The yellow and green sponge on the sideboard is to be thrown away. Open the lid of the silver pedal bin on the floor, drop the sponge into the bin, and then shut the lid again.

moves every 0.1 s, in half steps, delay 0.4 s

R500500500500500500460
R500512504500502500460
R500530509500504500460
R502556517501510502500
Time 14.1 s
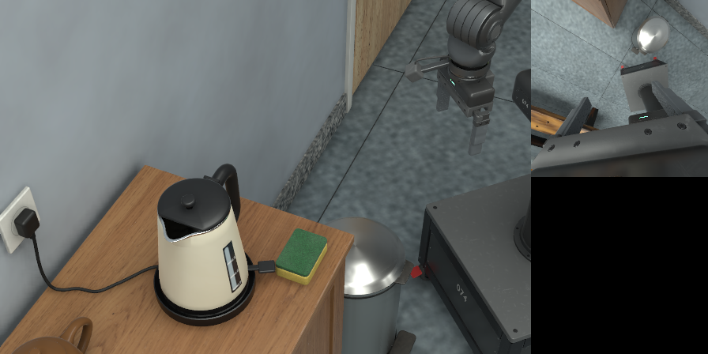C546 R570771532500600500467500594110e636671596

R503580526499514503500
R503596530500516504460
R502604533500518504460
R503608535500518504460
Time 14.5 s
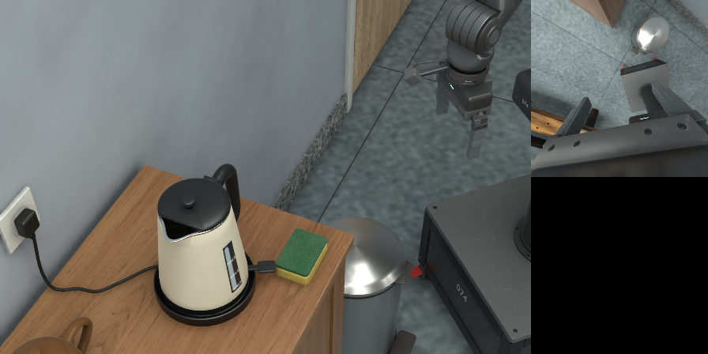C546 R570775534500600500469500595105e636671595

R504608537499518503461
R503608535499518503500
R503608535500518504500
R503608535500518504500
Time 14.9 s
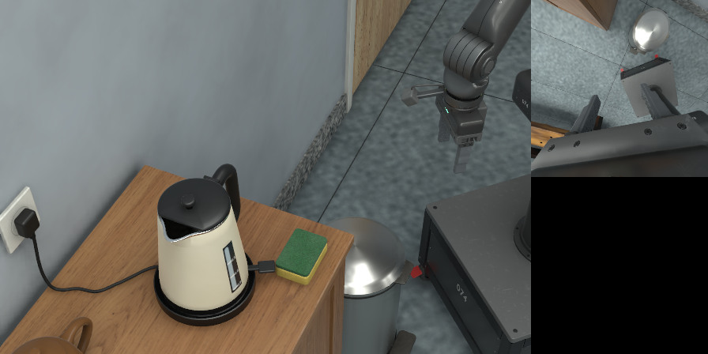C546 R570796540497600500481499598069e631673591

R503608535500518504500
R503608535500520504500
R503608535502520504500
R502606533502518504500
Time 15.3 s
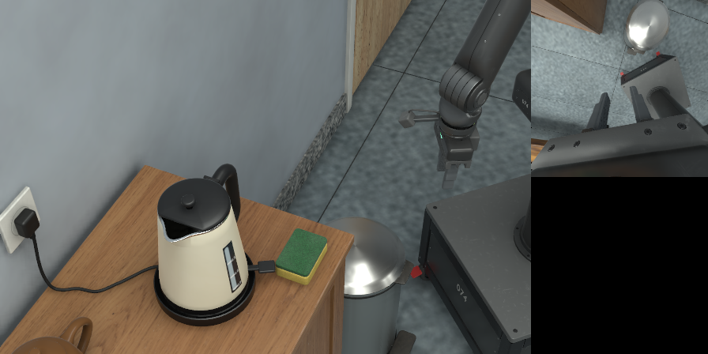C546 R571820547495600501494499600034e620677583

R503606535500518504500
R503608535500518504500
R503608535499518503500
R503608535499518503500
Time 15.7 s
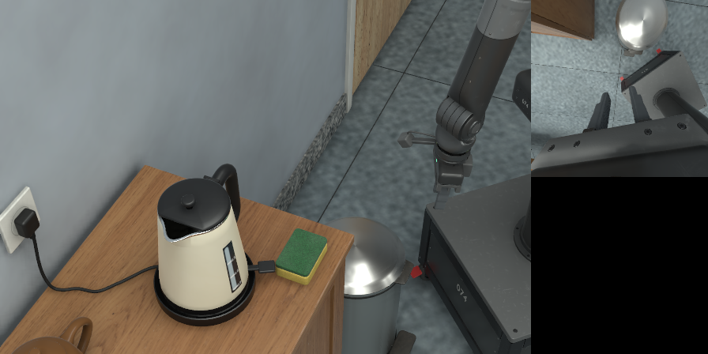C546 R571843555493600502509498600034e606688570

R503608535500518504500
R505608534500518504500
R503606535500518504500
R503604535500518504500
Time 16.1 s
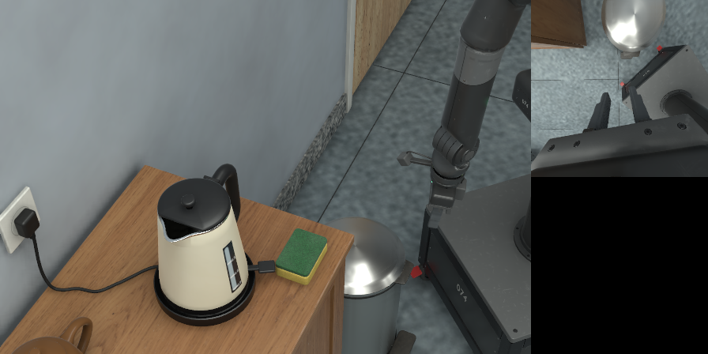C546 R572866562491600503522499598034e590705559

R504602532500518504500
R504586528499514503500
R501562520499510503500
R501534511
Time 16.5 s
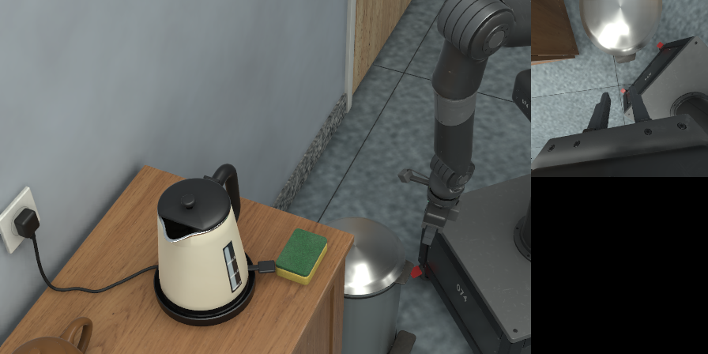C546 R572889569489599505535499594034e575729554

R500512504500502500500
hold
hold
R502502499
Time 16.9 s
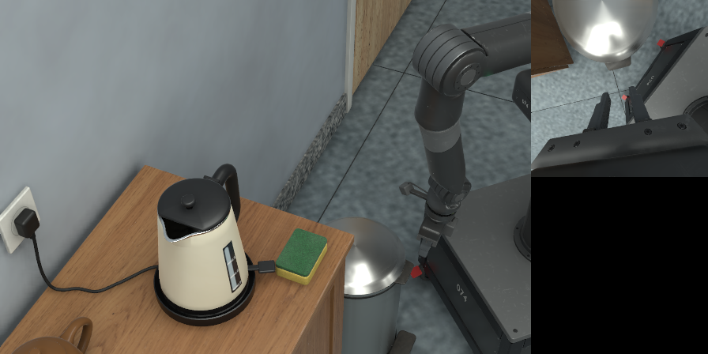C546 R573906574487599506544500590034e566749554

R500518500503500505500
R500538500507500512500e526552443
R502566499510500522500e549592410
R503586501513500529500
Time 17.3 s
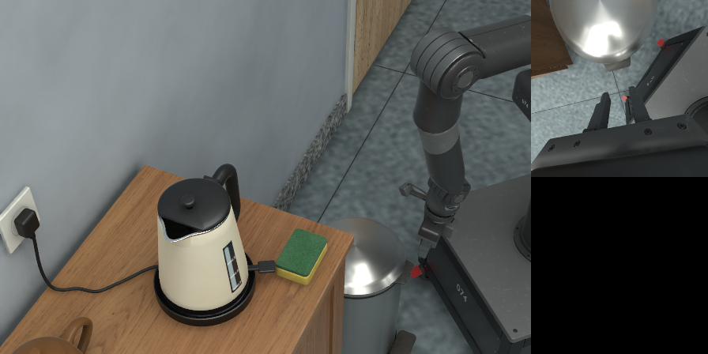C546 R573906575488599506544500590034e566751554

R504594503513500529500
R499592503512500527500
R496586502511500521500
R496578502509500518500
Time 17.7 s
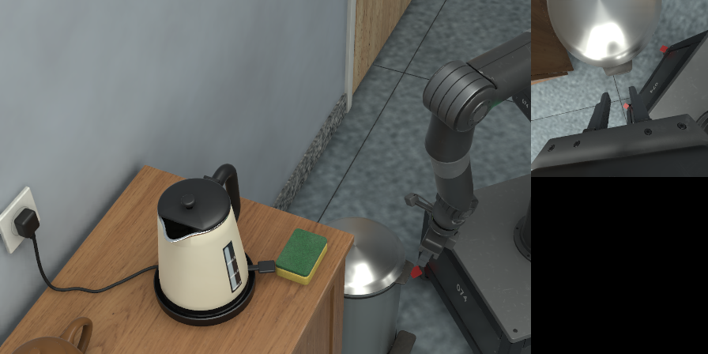C546 R573917575477597511544500590034e571761544

R491568505507500512500
R486556508505500509500
R475534513501500506500
R470512516
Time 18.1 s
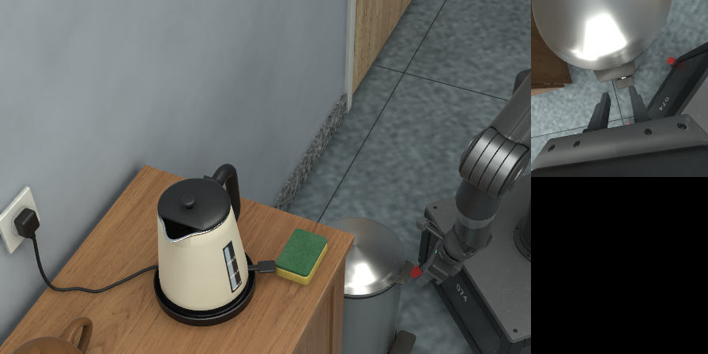C546 R573936575461590520544500590034e587788528

R475488513
R486472508
R493460504499500498500e487460498
R494450501497500495500
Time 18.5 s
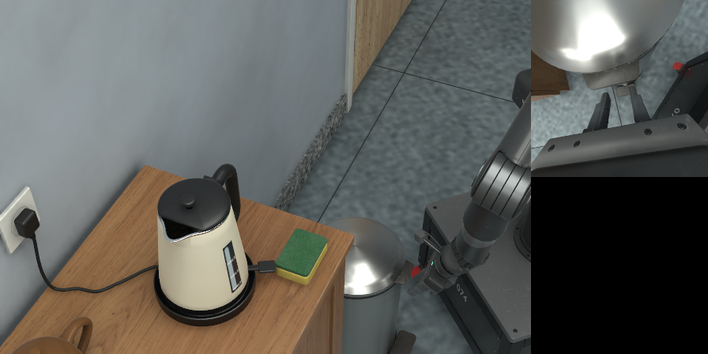C546 R569946577455587522544500590034e594802527

R492432502496500493500
R488418504495500491500
R480406509495500491500
R474398514496500488500
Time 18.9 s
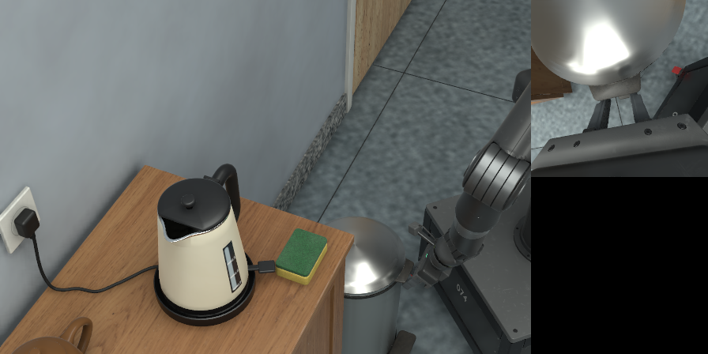C546 R566940579456587521544500590034e590797528

R465396519496500488500
R459398520493500488500
R452404524493500488500
R444408528493500488500
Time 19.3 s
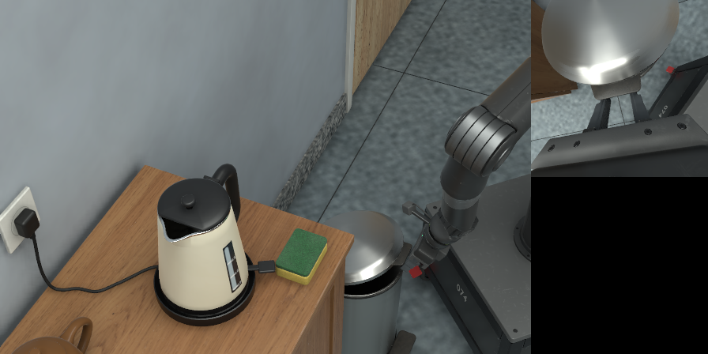C546 R563922580462591518544501590034e581778533

R437414531493500488500
R430420535493500488500
R424428536495500487500
R421434538495500487500
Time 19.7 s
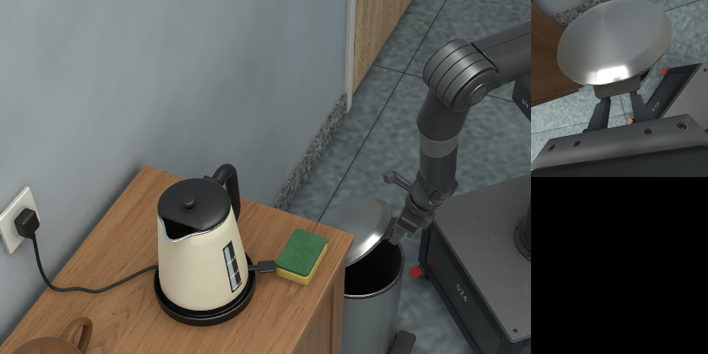C546 R555901584471595514544500590034e570752547

R415442541493500488500
R411450546494500489500
R413462545494500489500
R420472541494500489500
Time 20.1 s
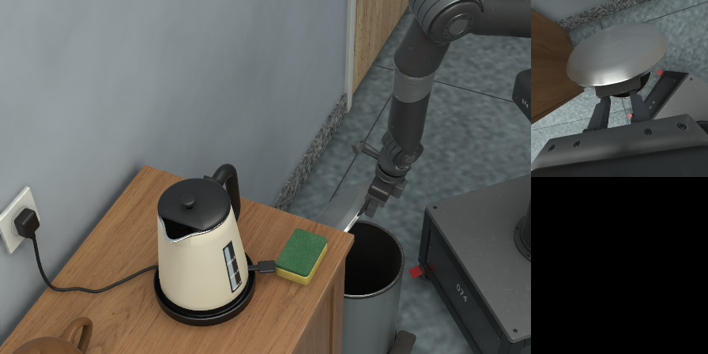C546 R540885591480597510544500590034e565731569

R431482537495500491500
R441488530496500493500
R453492523496500493500
R460496519497500495500
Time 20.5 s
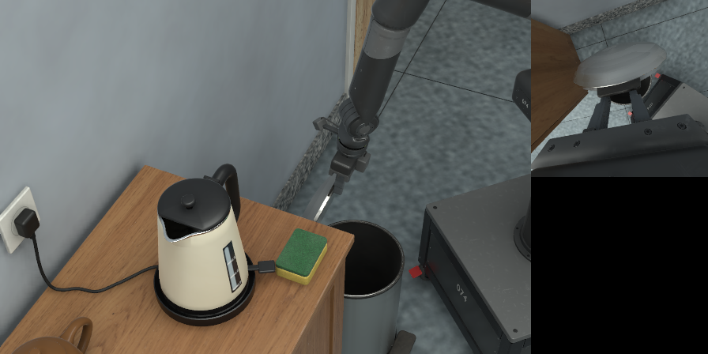C546 R522876600488599506544500590034e562723592

R467498518498500496500
R472500515496500497500
R482498509
hold
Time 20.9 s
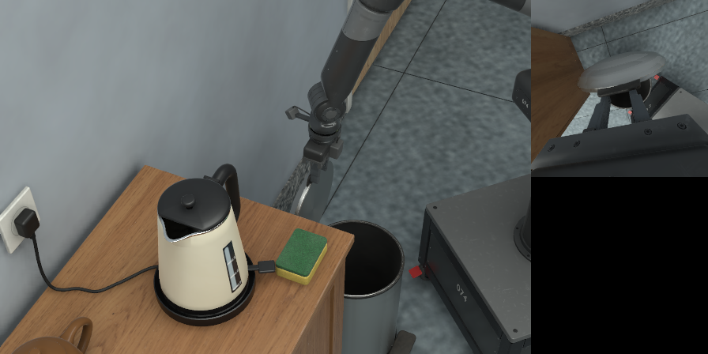C546 R511873606494600504544500590034e559724606

hold
R500500500
R499498498500500500540
R500486487502494499540
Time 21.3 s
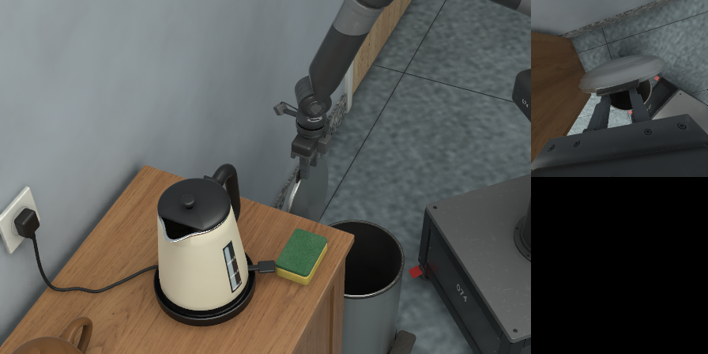C546 R506873609495600502544501590034e557727611

R499470473502486499540e511480494
R499450455500476500540e519466492
R498436442499468498540
R499426430501464497540
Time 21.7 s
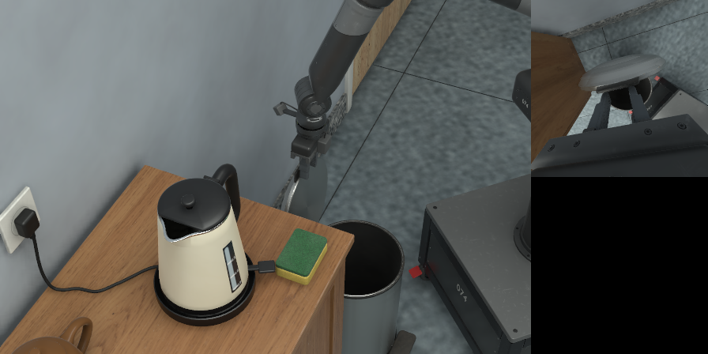C546 R506873608495600502544500590034e558727611

R499424430501462497537
R498424428499462498500
R497426431500462500500
R497426431502462499500
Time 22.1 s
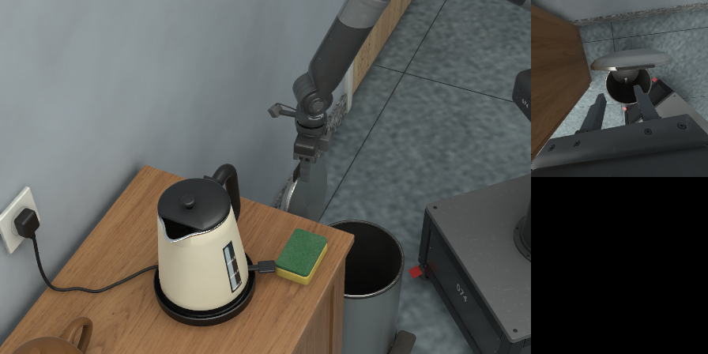C546 R505862598496600501526500597055e561720609

R498424428501460497500
R499426430499462498500
R499428430499462498500
R497428427501462497500
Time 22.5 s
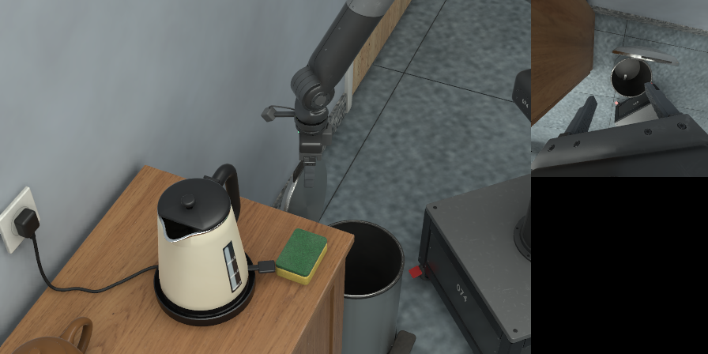C546 R505846583496600501498499600088e568711605

R498428424501462497500
R498428420500462500500
R498430420500460500500
R497432415501462497500e502500483
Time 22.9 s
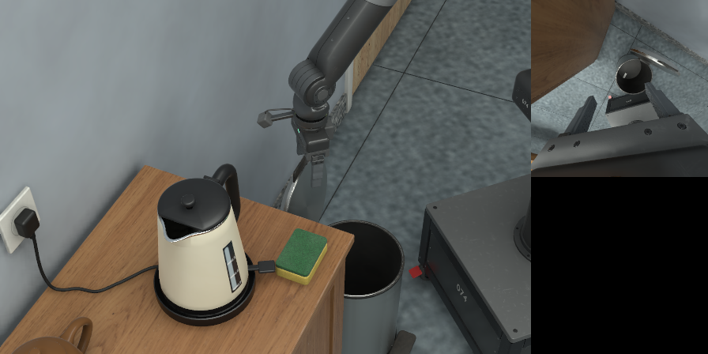C546 R505830568497600500470499595088e573705602

R496434412501462497500
R494440405501462497500
R494446401500464500500
R495456394500466500500
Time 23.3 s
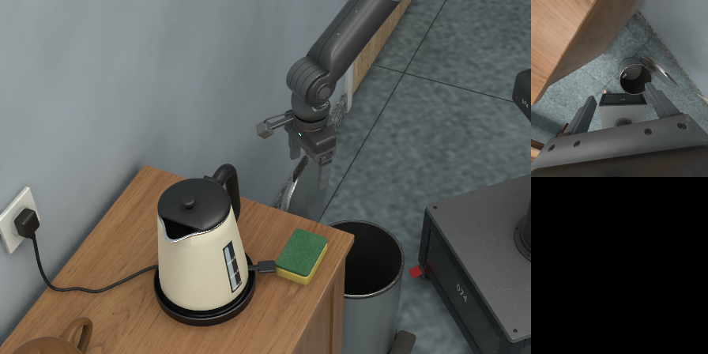C546 R505815551497600500444499583088e576702598

R492464393499470498500
R492474393499472498500
R492480400500474500500
R495484419500480500500
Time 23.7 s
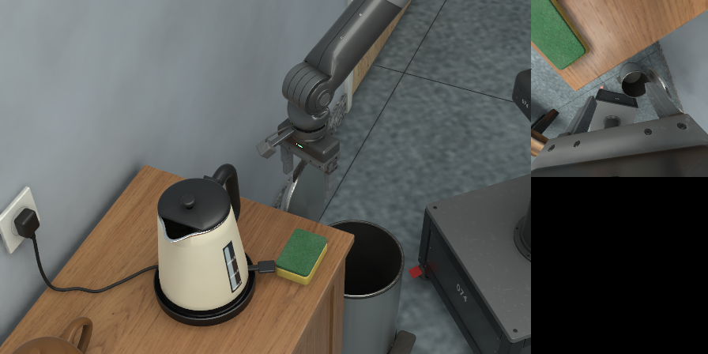C546 R504802531499600500424499565088e575704592

R497490445500486500500
R499494473
hold
R498498501
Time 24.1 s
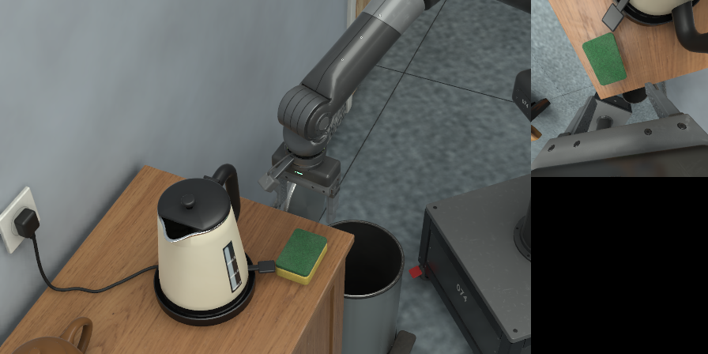C546 R502797509500600500412500548088e572713579

hold
R499502498500500500497
R495514491
R491530484500498500500
R489548479
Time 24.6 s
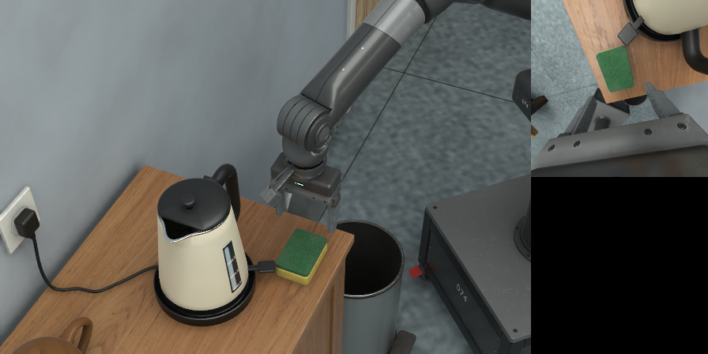C546 R502796504500600500410500544088e571717574

R487558475
R491562480
R496558488500498500500
R499550498
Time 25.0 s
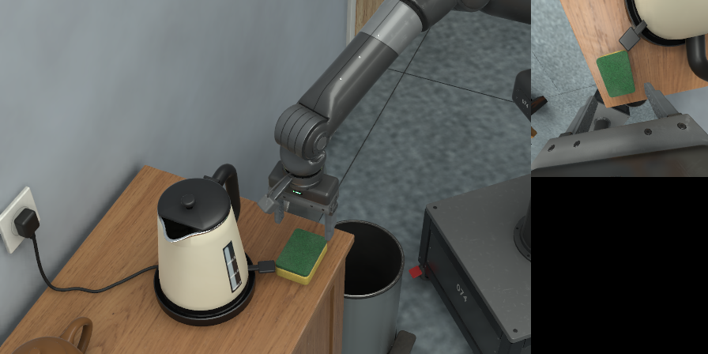C546 R501800501500600500410500543085e570720572

R500540500
R500522500
hold
hold
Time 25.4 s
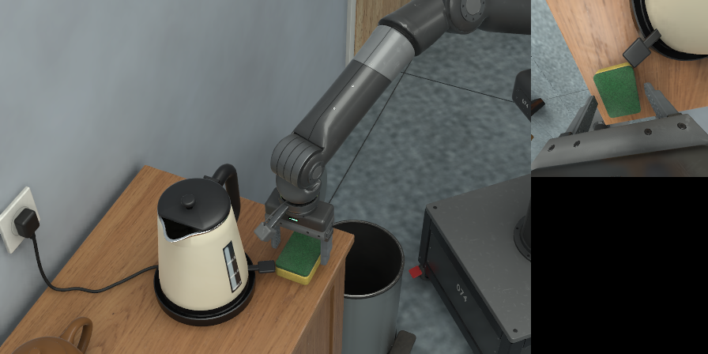C546 R499813498500600500409500542085e567728568

R500498500500500500462
hold
hold
hold
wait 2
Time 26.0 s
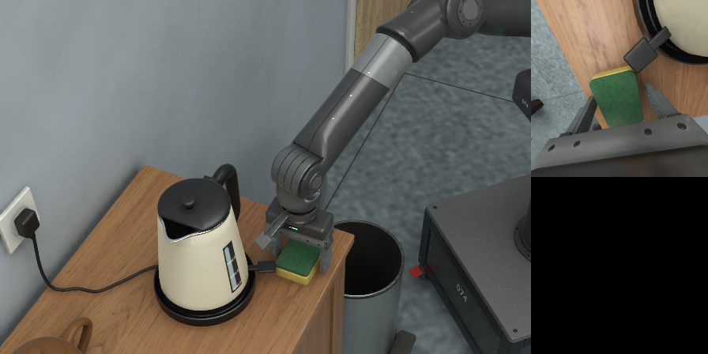C546 R499817498500600500409500542085e566730567

hold
hold
R501498502
R503488501e499494510
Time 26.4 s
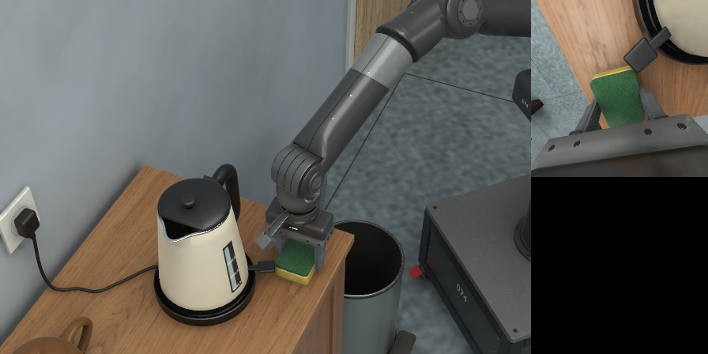C546 R499817498500600500409500542060e566730567

R505472502
R506454503
R511442503
R511448503
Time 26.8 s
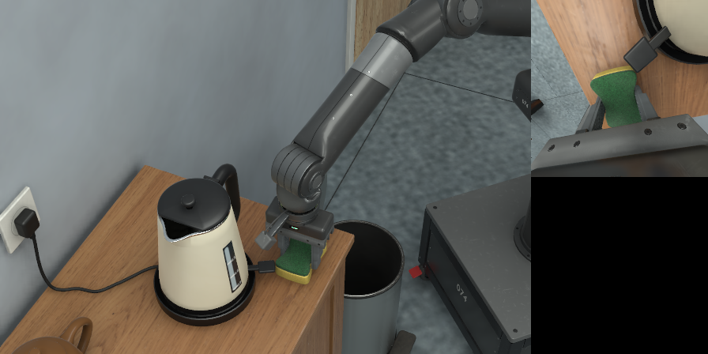C546 R499816498500600500409500542049e566730567

R508462502
R504480503
hold
hold
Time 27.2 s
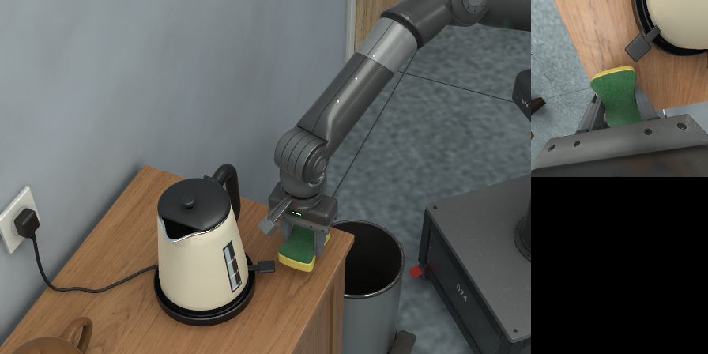C546 R501807498500600500409500542049e568725569

hold
R509500516
R516500534
R526498561
R535502581500502500500
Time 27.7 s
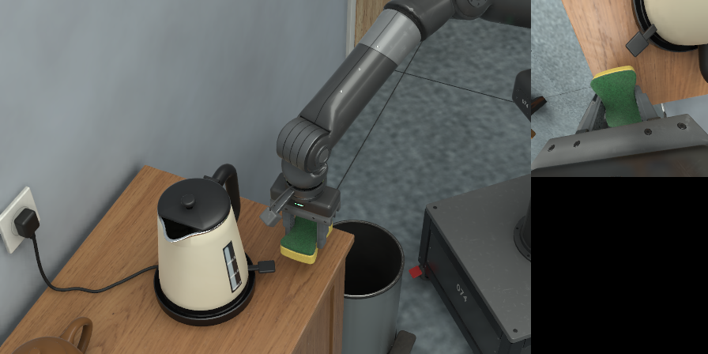C546 R502803499500600500409500542049e569723570

R540504595501502502500
R543508597
R544514599501500502500
R544522599
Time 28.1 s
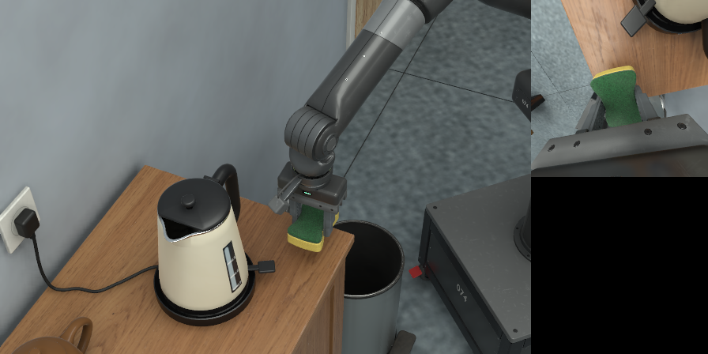C546 R506803508500600500409500542049e571716576

R543530597
R541538594501500502500e523470551
R541546589
R539552586
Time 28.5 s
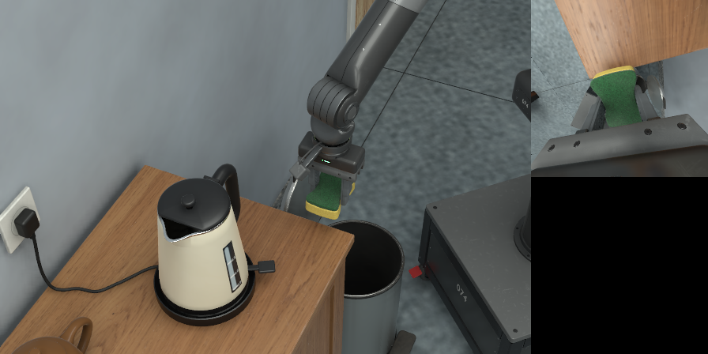C546 R515806529498600501410498543049e578702590

R536560580503502501500
R535568577
R533576571501500502500
R531582565
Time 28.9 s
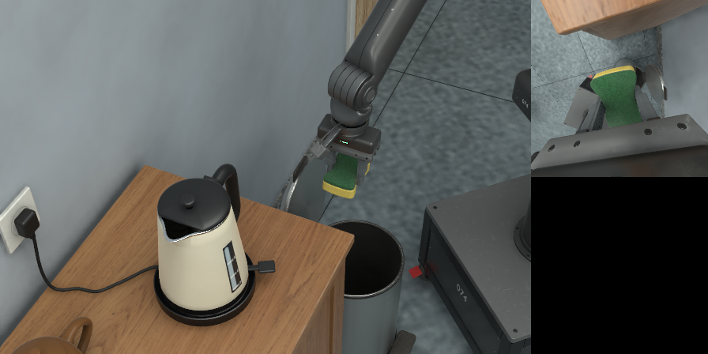C546 R524815548497600501410497543049e583695601

R529586557501500502500
R527590554
R524592548501500502500
R521594548
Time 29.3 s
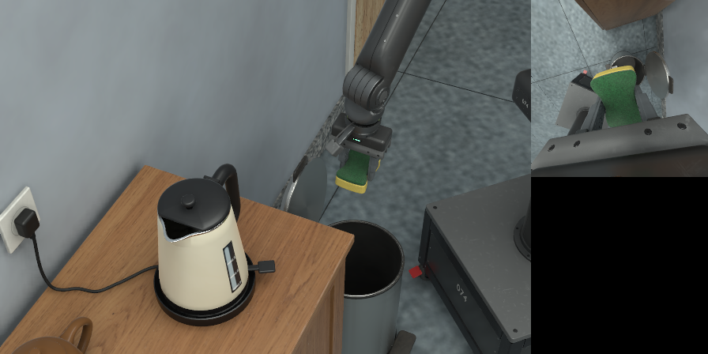C546 R530830564496600502410495543049e583695605

R519596544501502502500
R517598543
R516600539501500502500
R514600538
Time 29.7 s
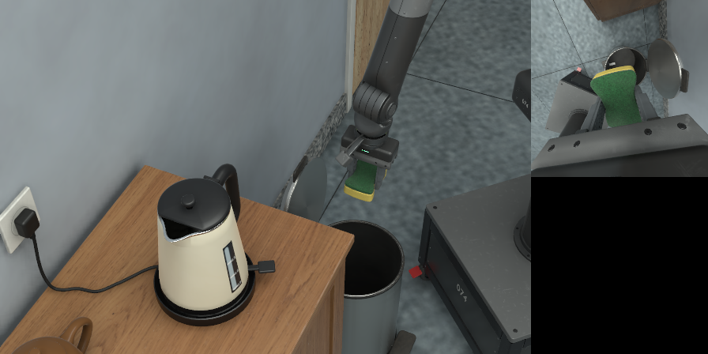C546 R536850575495600502410494544049e576701604

R508602532501500502500
R506604528
R503604523502500504500
R500604521
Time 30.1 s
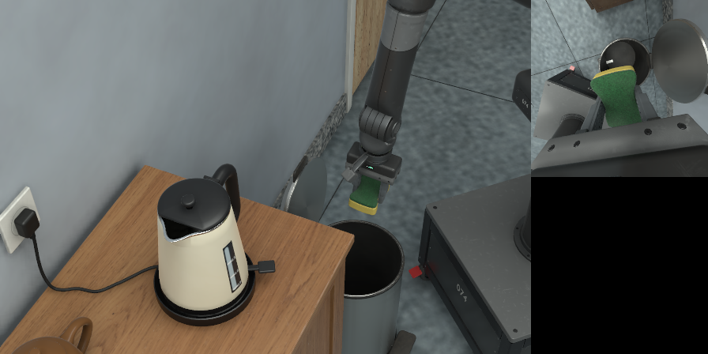C546 R539871584494600502411494544049e567714596

R495606516
R491608512
R489608508
R488606507
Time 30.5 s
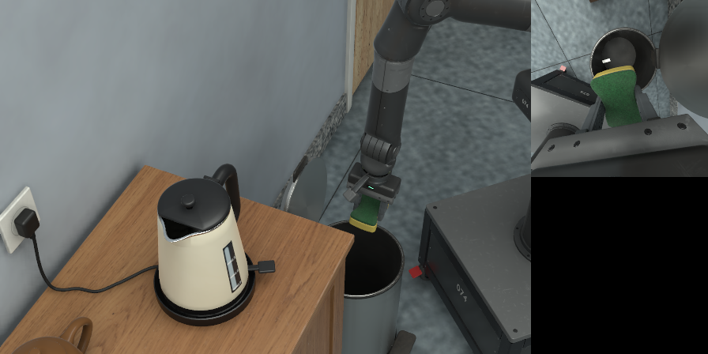C546 R540893590493600503411492544049e558733584

R489602506
R491594505501500502532
R493574504
R495550503
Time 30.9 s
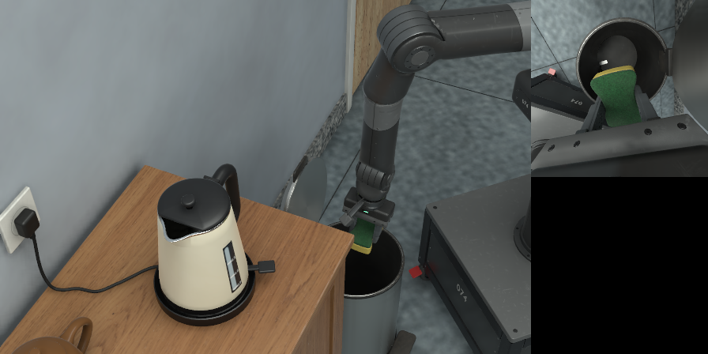C546 R538917592493600503411492544049e553756579

R496524502
hold
hold
hold
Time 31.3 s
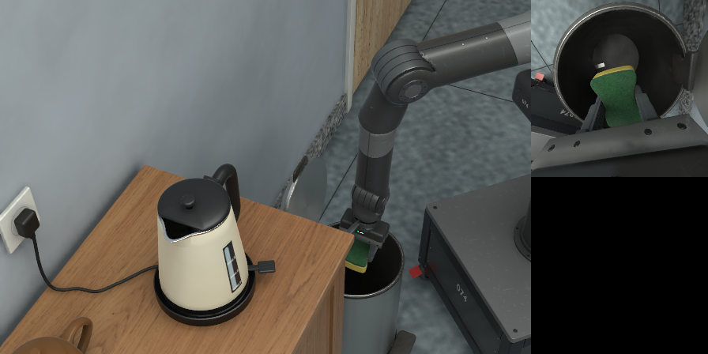C546 R536935593492600504411491544049e551776579

hold
hold
hold
hold
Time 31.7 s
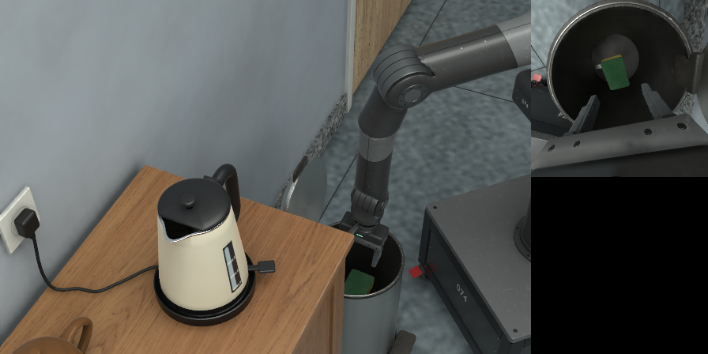C546 R536937593492600504411491544081e551779580

R498482501501500502474
R496462502
R494436501503500505500e513444461
R491416505505500509500
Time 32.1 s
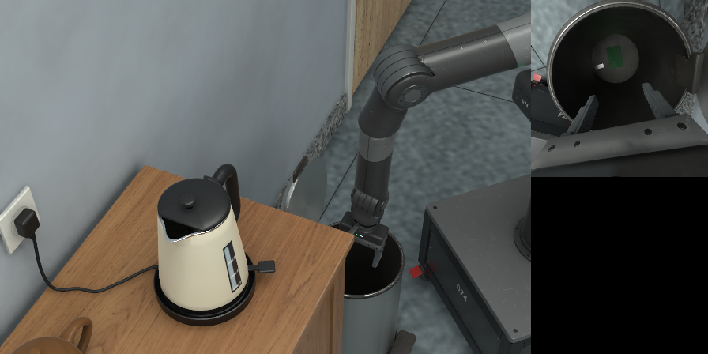C546 R536937593492600504411491544081e551779580

R490402503506500511500
R489396506506500511500
R491394505505500509500
R491394505505500509500
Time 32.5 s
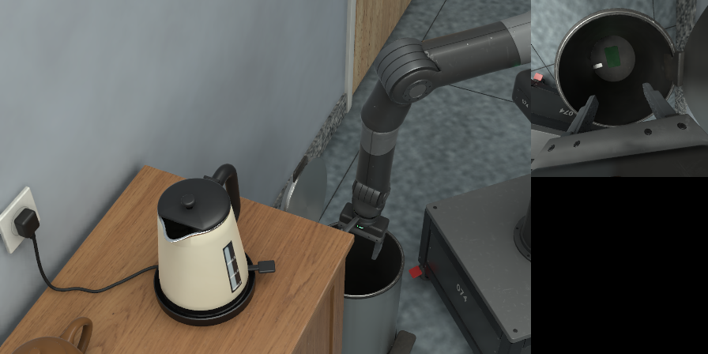C546 R535927594489599505411488544079e552772576

R489394506506500511500
R488394504506500511500
R488394507507502510500
R481396510507502510500
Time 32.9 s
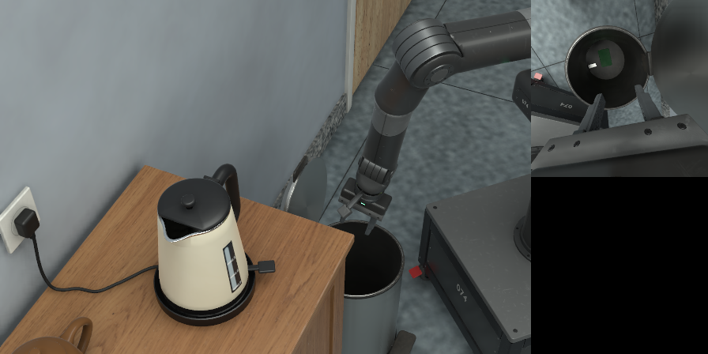C546 R533905595482598508412480544055e558754566

R467402515506500511500
R452412524507498512500
R432436534506500511500
R416464543505500509500
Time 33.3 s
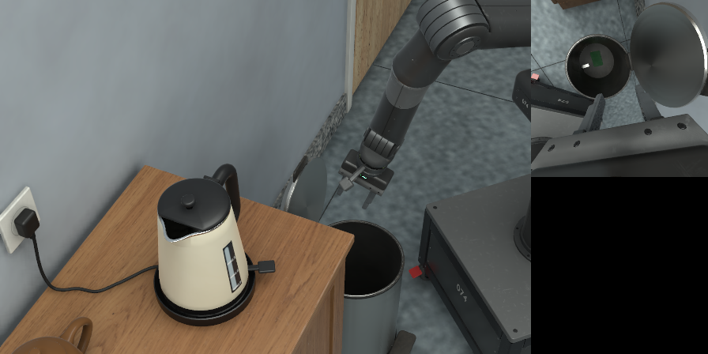C546 R531882596474596513414471543055e567735561

R412486547504500507500
R416500543504500507500
R434504533
R455502522502500504500
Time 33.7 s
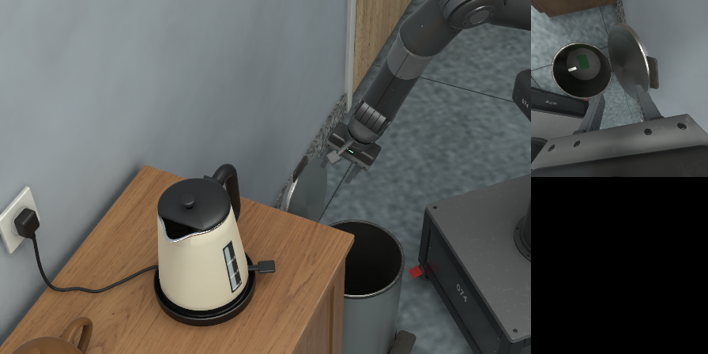C546 R519866602467593516417463542055e573721565

R477500512
hold
hold
hold
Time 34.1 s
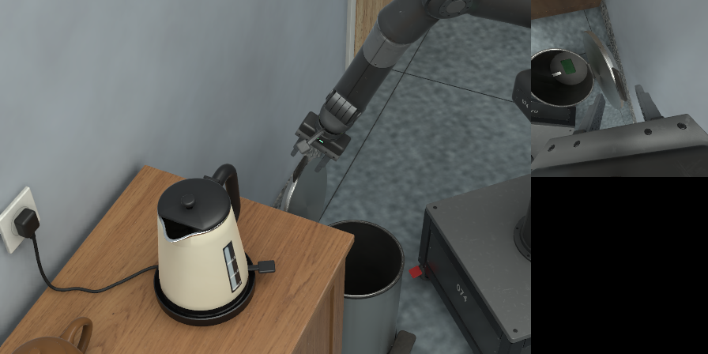C546 R503866610463591518418459541055e566723576

R502518499
R504536498500500500485
R509550495501500502500
R516550491503500505500
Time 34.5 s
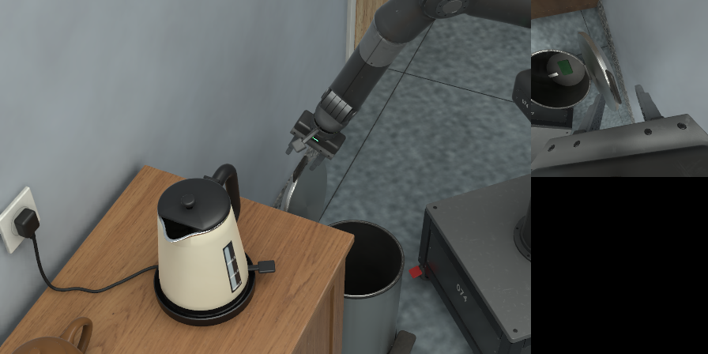C546 R501866611462591519419458540055e565724577

R537530480507500512500
R556506472510500522500
R567500464512500526500
R564506468513500525500
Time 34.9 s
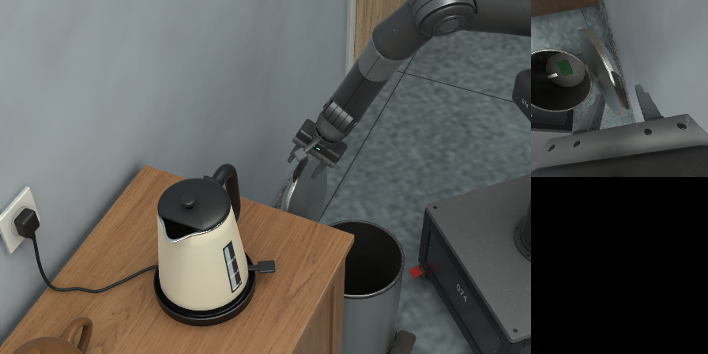C546 R503874610462590519419457540055e563731573

R561510470512500523500
R557514471510500519500
R552516474509500516500
R548518476507500512540
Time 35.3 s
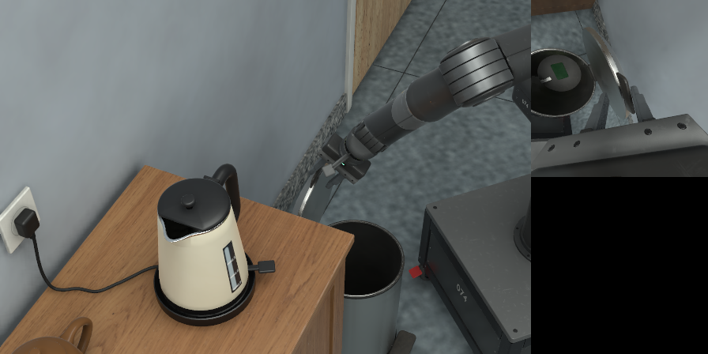C546 R514876604449582525426443537040e576747542

R545522478504500507540
R545524478502500504540
R543526479501500502540
R545530478500500500540
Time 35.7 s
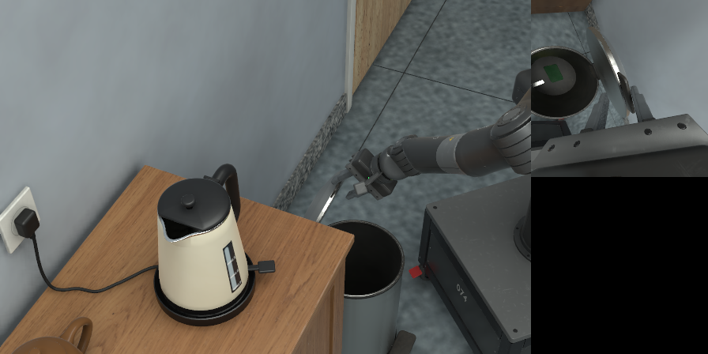C546 R526879598439573530435432533040e597765521

R545536478500500500540
R548544476500500500540
R548556476500500500540
R547566477499500498540
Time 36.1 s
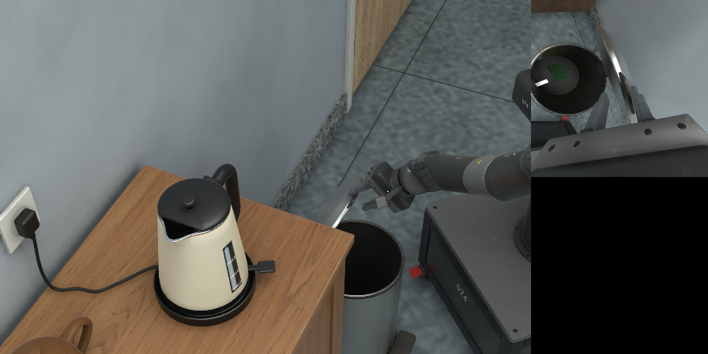C546 R535885594436571531437429532040e610775513

R541576478498500496539
R536582483499500494500
R526584486497500495500
R519582490497500495500
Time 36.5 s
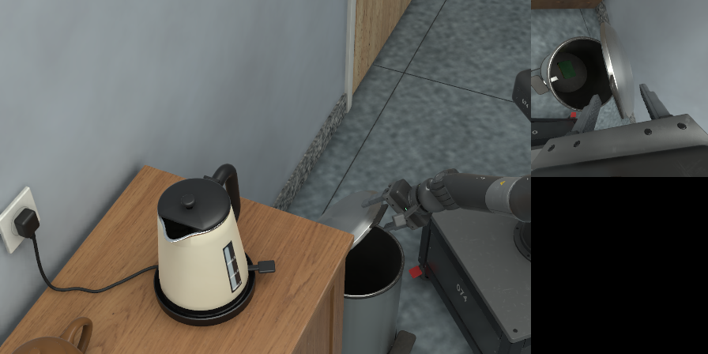C546 R545895589436571531437429532075e622784510

R514574492497500495500
R509562495497500495500
R506550499
R504536498
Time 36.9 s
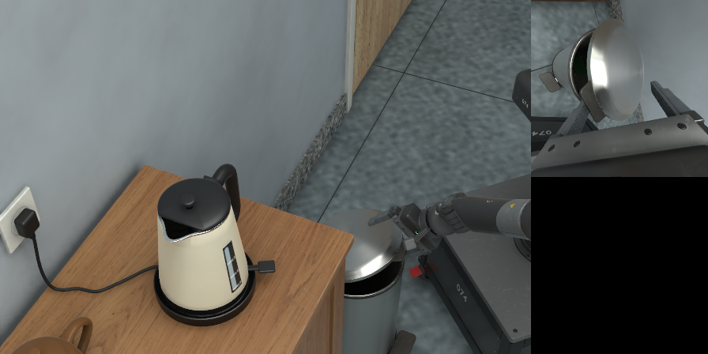C546 R552913585439573530434432533110e628796510

R502524499
R502516499
R500512500
R500508500
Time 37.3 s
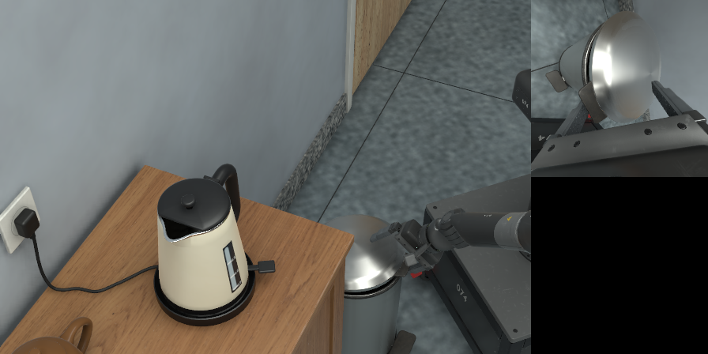C546 R554925584441575529433434534110e628806513

R500508500
R500508500
R500508500
R500508500
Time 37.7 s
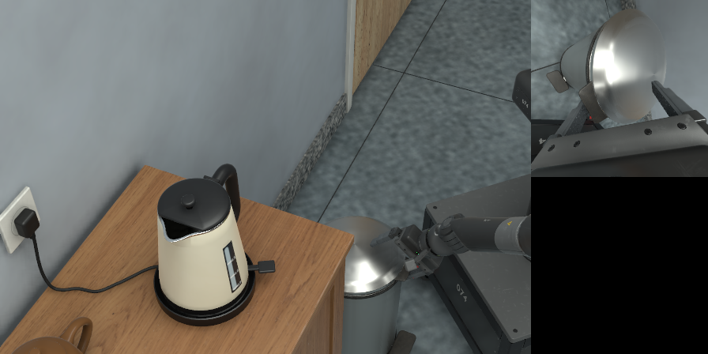C546 R554929584441575529432434534110e629810514

R500508500
R500508500
R500508500
R500508500
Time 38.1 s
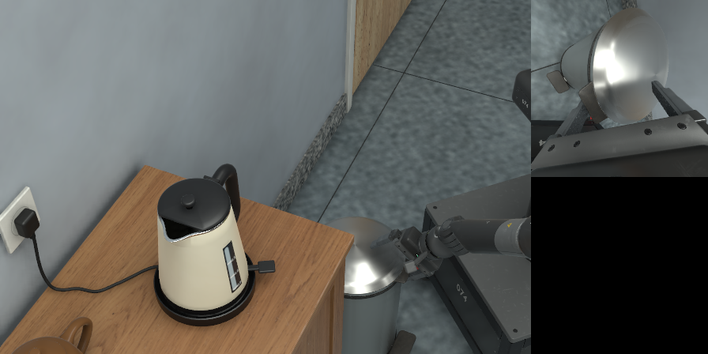C546 R554931584441575529432434534110e629811514

hold
hold
hold
R512494493498500496500
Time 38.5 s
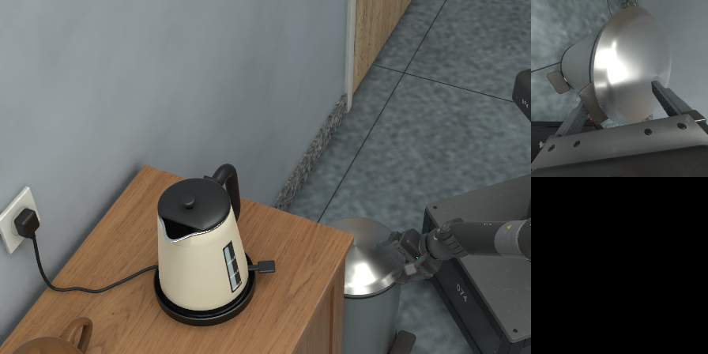C546 R554932584441575529433434534109e630813515

R526486488497500495500
R536474483497500490500
R541464478495500487500e482432483
R539448479491500482500
R534434484488500477500
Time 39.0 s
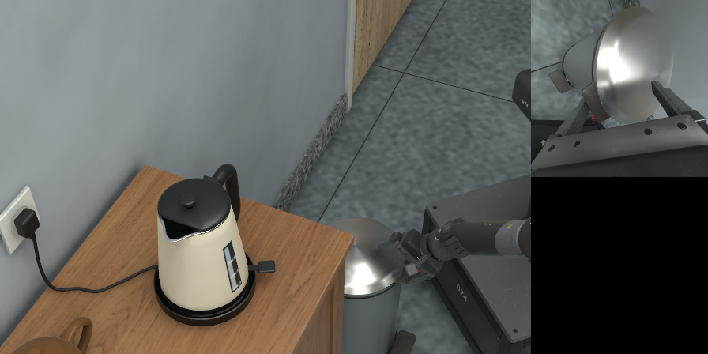C546 R556932583442577528432436534109e629812515

R526422486487500471500
R521418489486500469500
R518420491485500472500
R516428491487502475500
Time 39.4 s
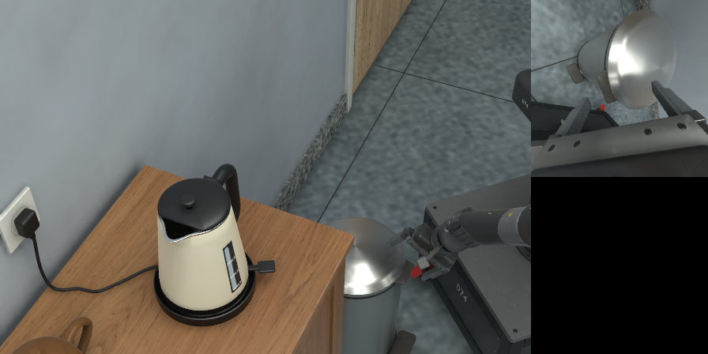C546 R564923579451583524425445537109e625798511

R512444493491500480500
R509462495494500485500
R504480498
hold
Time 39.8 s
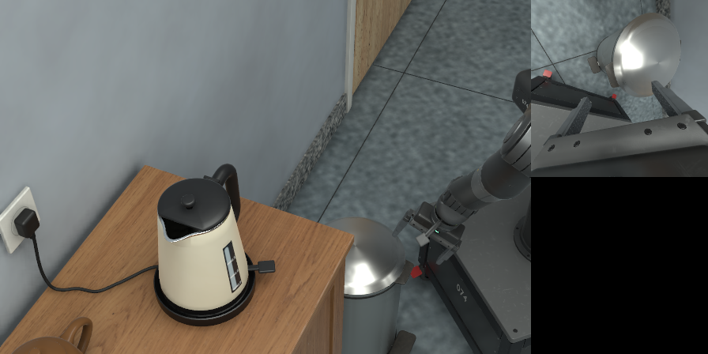C546 R569906577469594515416465541109e601768518

R501500502499500498500
hold
hold
hold
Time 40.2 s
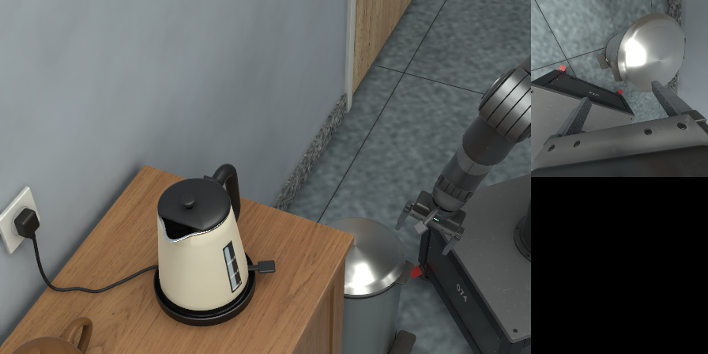C546 R570899576477597512413474542109e591752527

hold
hold
hold
hold
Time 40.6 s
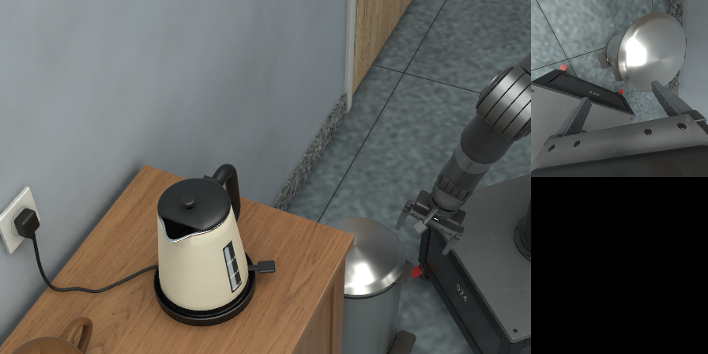C546 R570899576477597511413475542109e590752528

hold
hold
hold
hold
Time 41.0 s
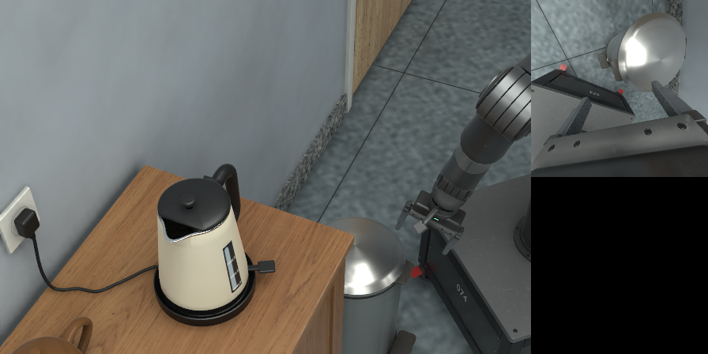C546 R570899576477597511413475542109e590752528

hold
hold
hold
hold
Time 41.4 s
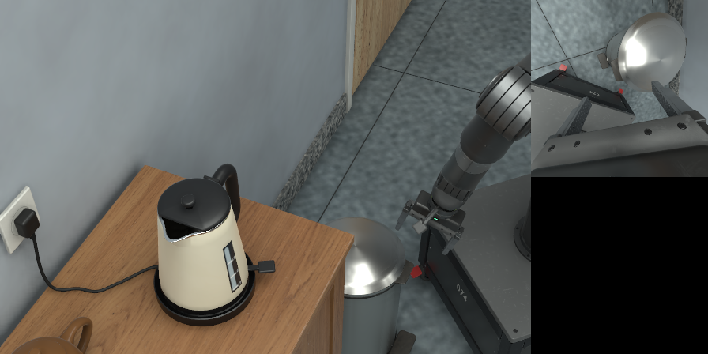C546 R570899576477597511413475542109e590752528

done
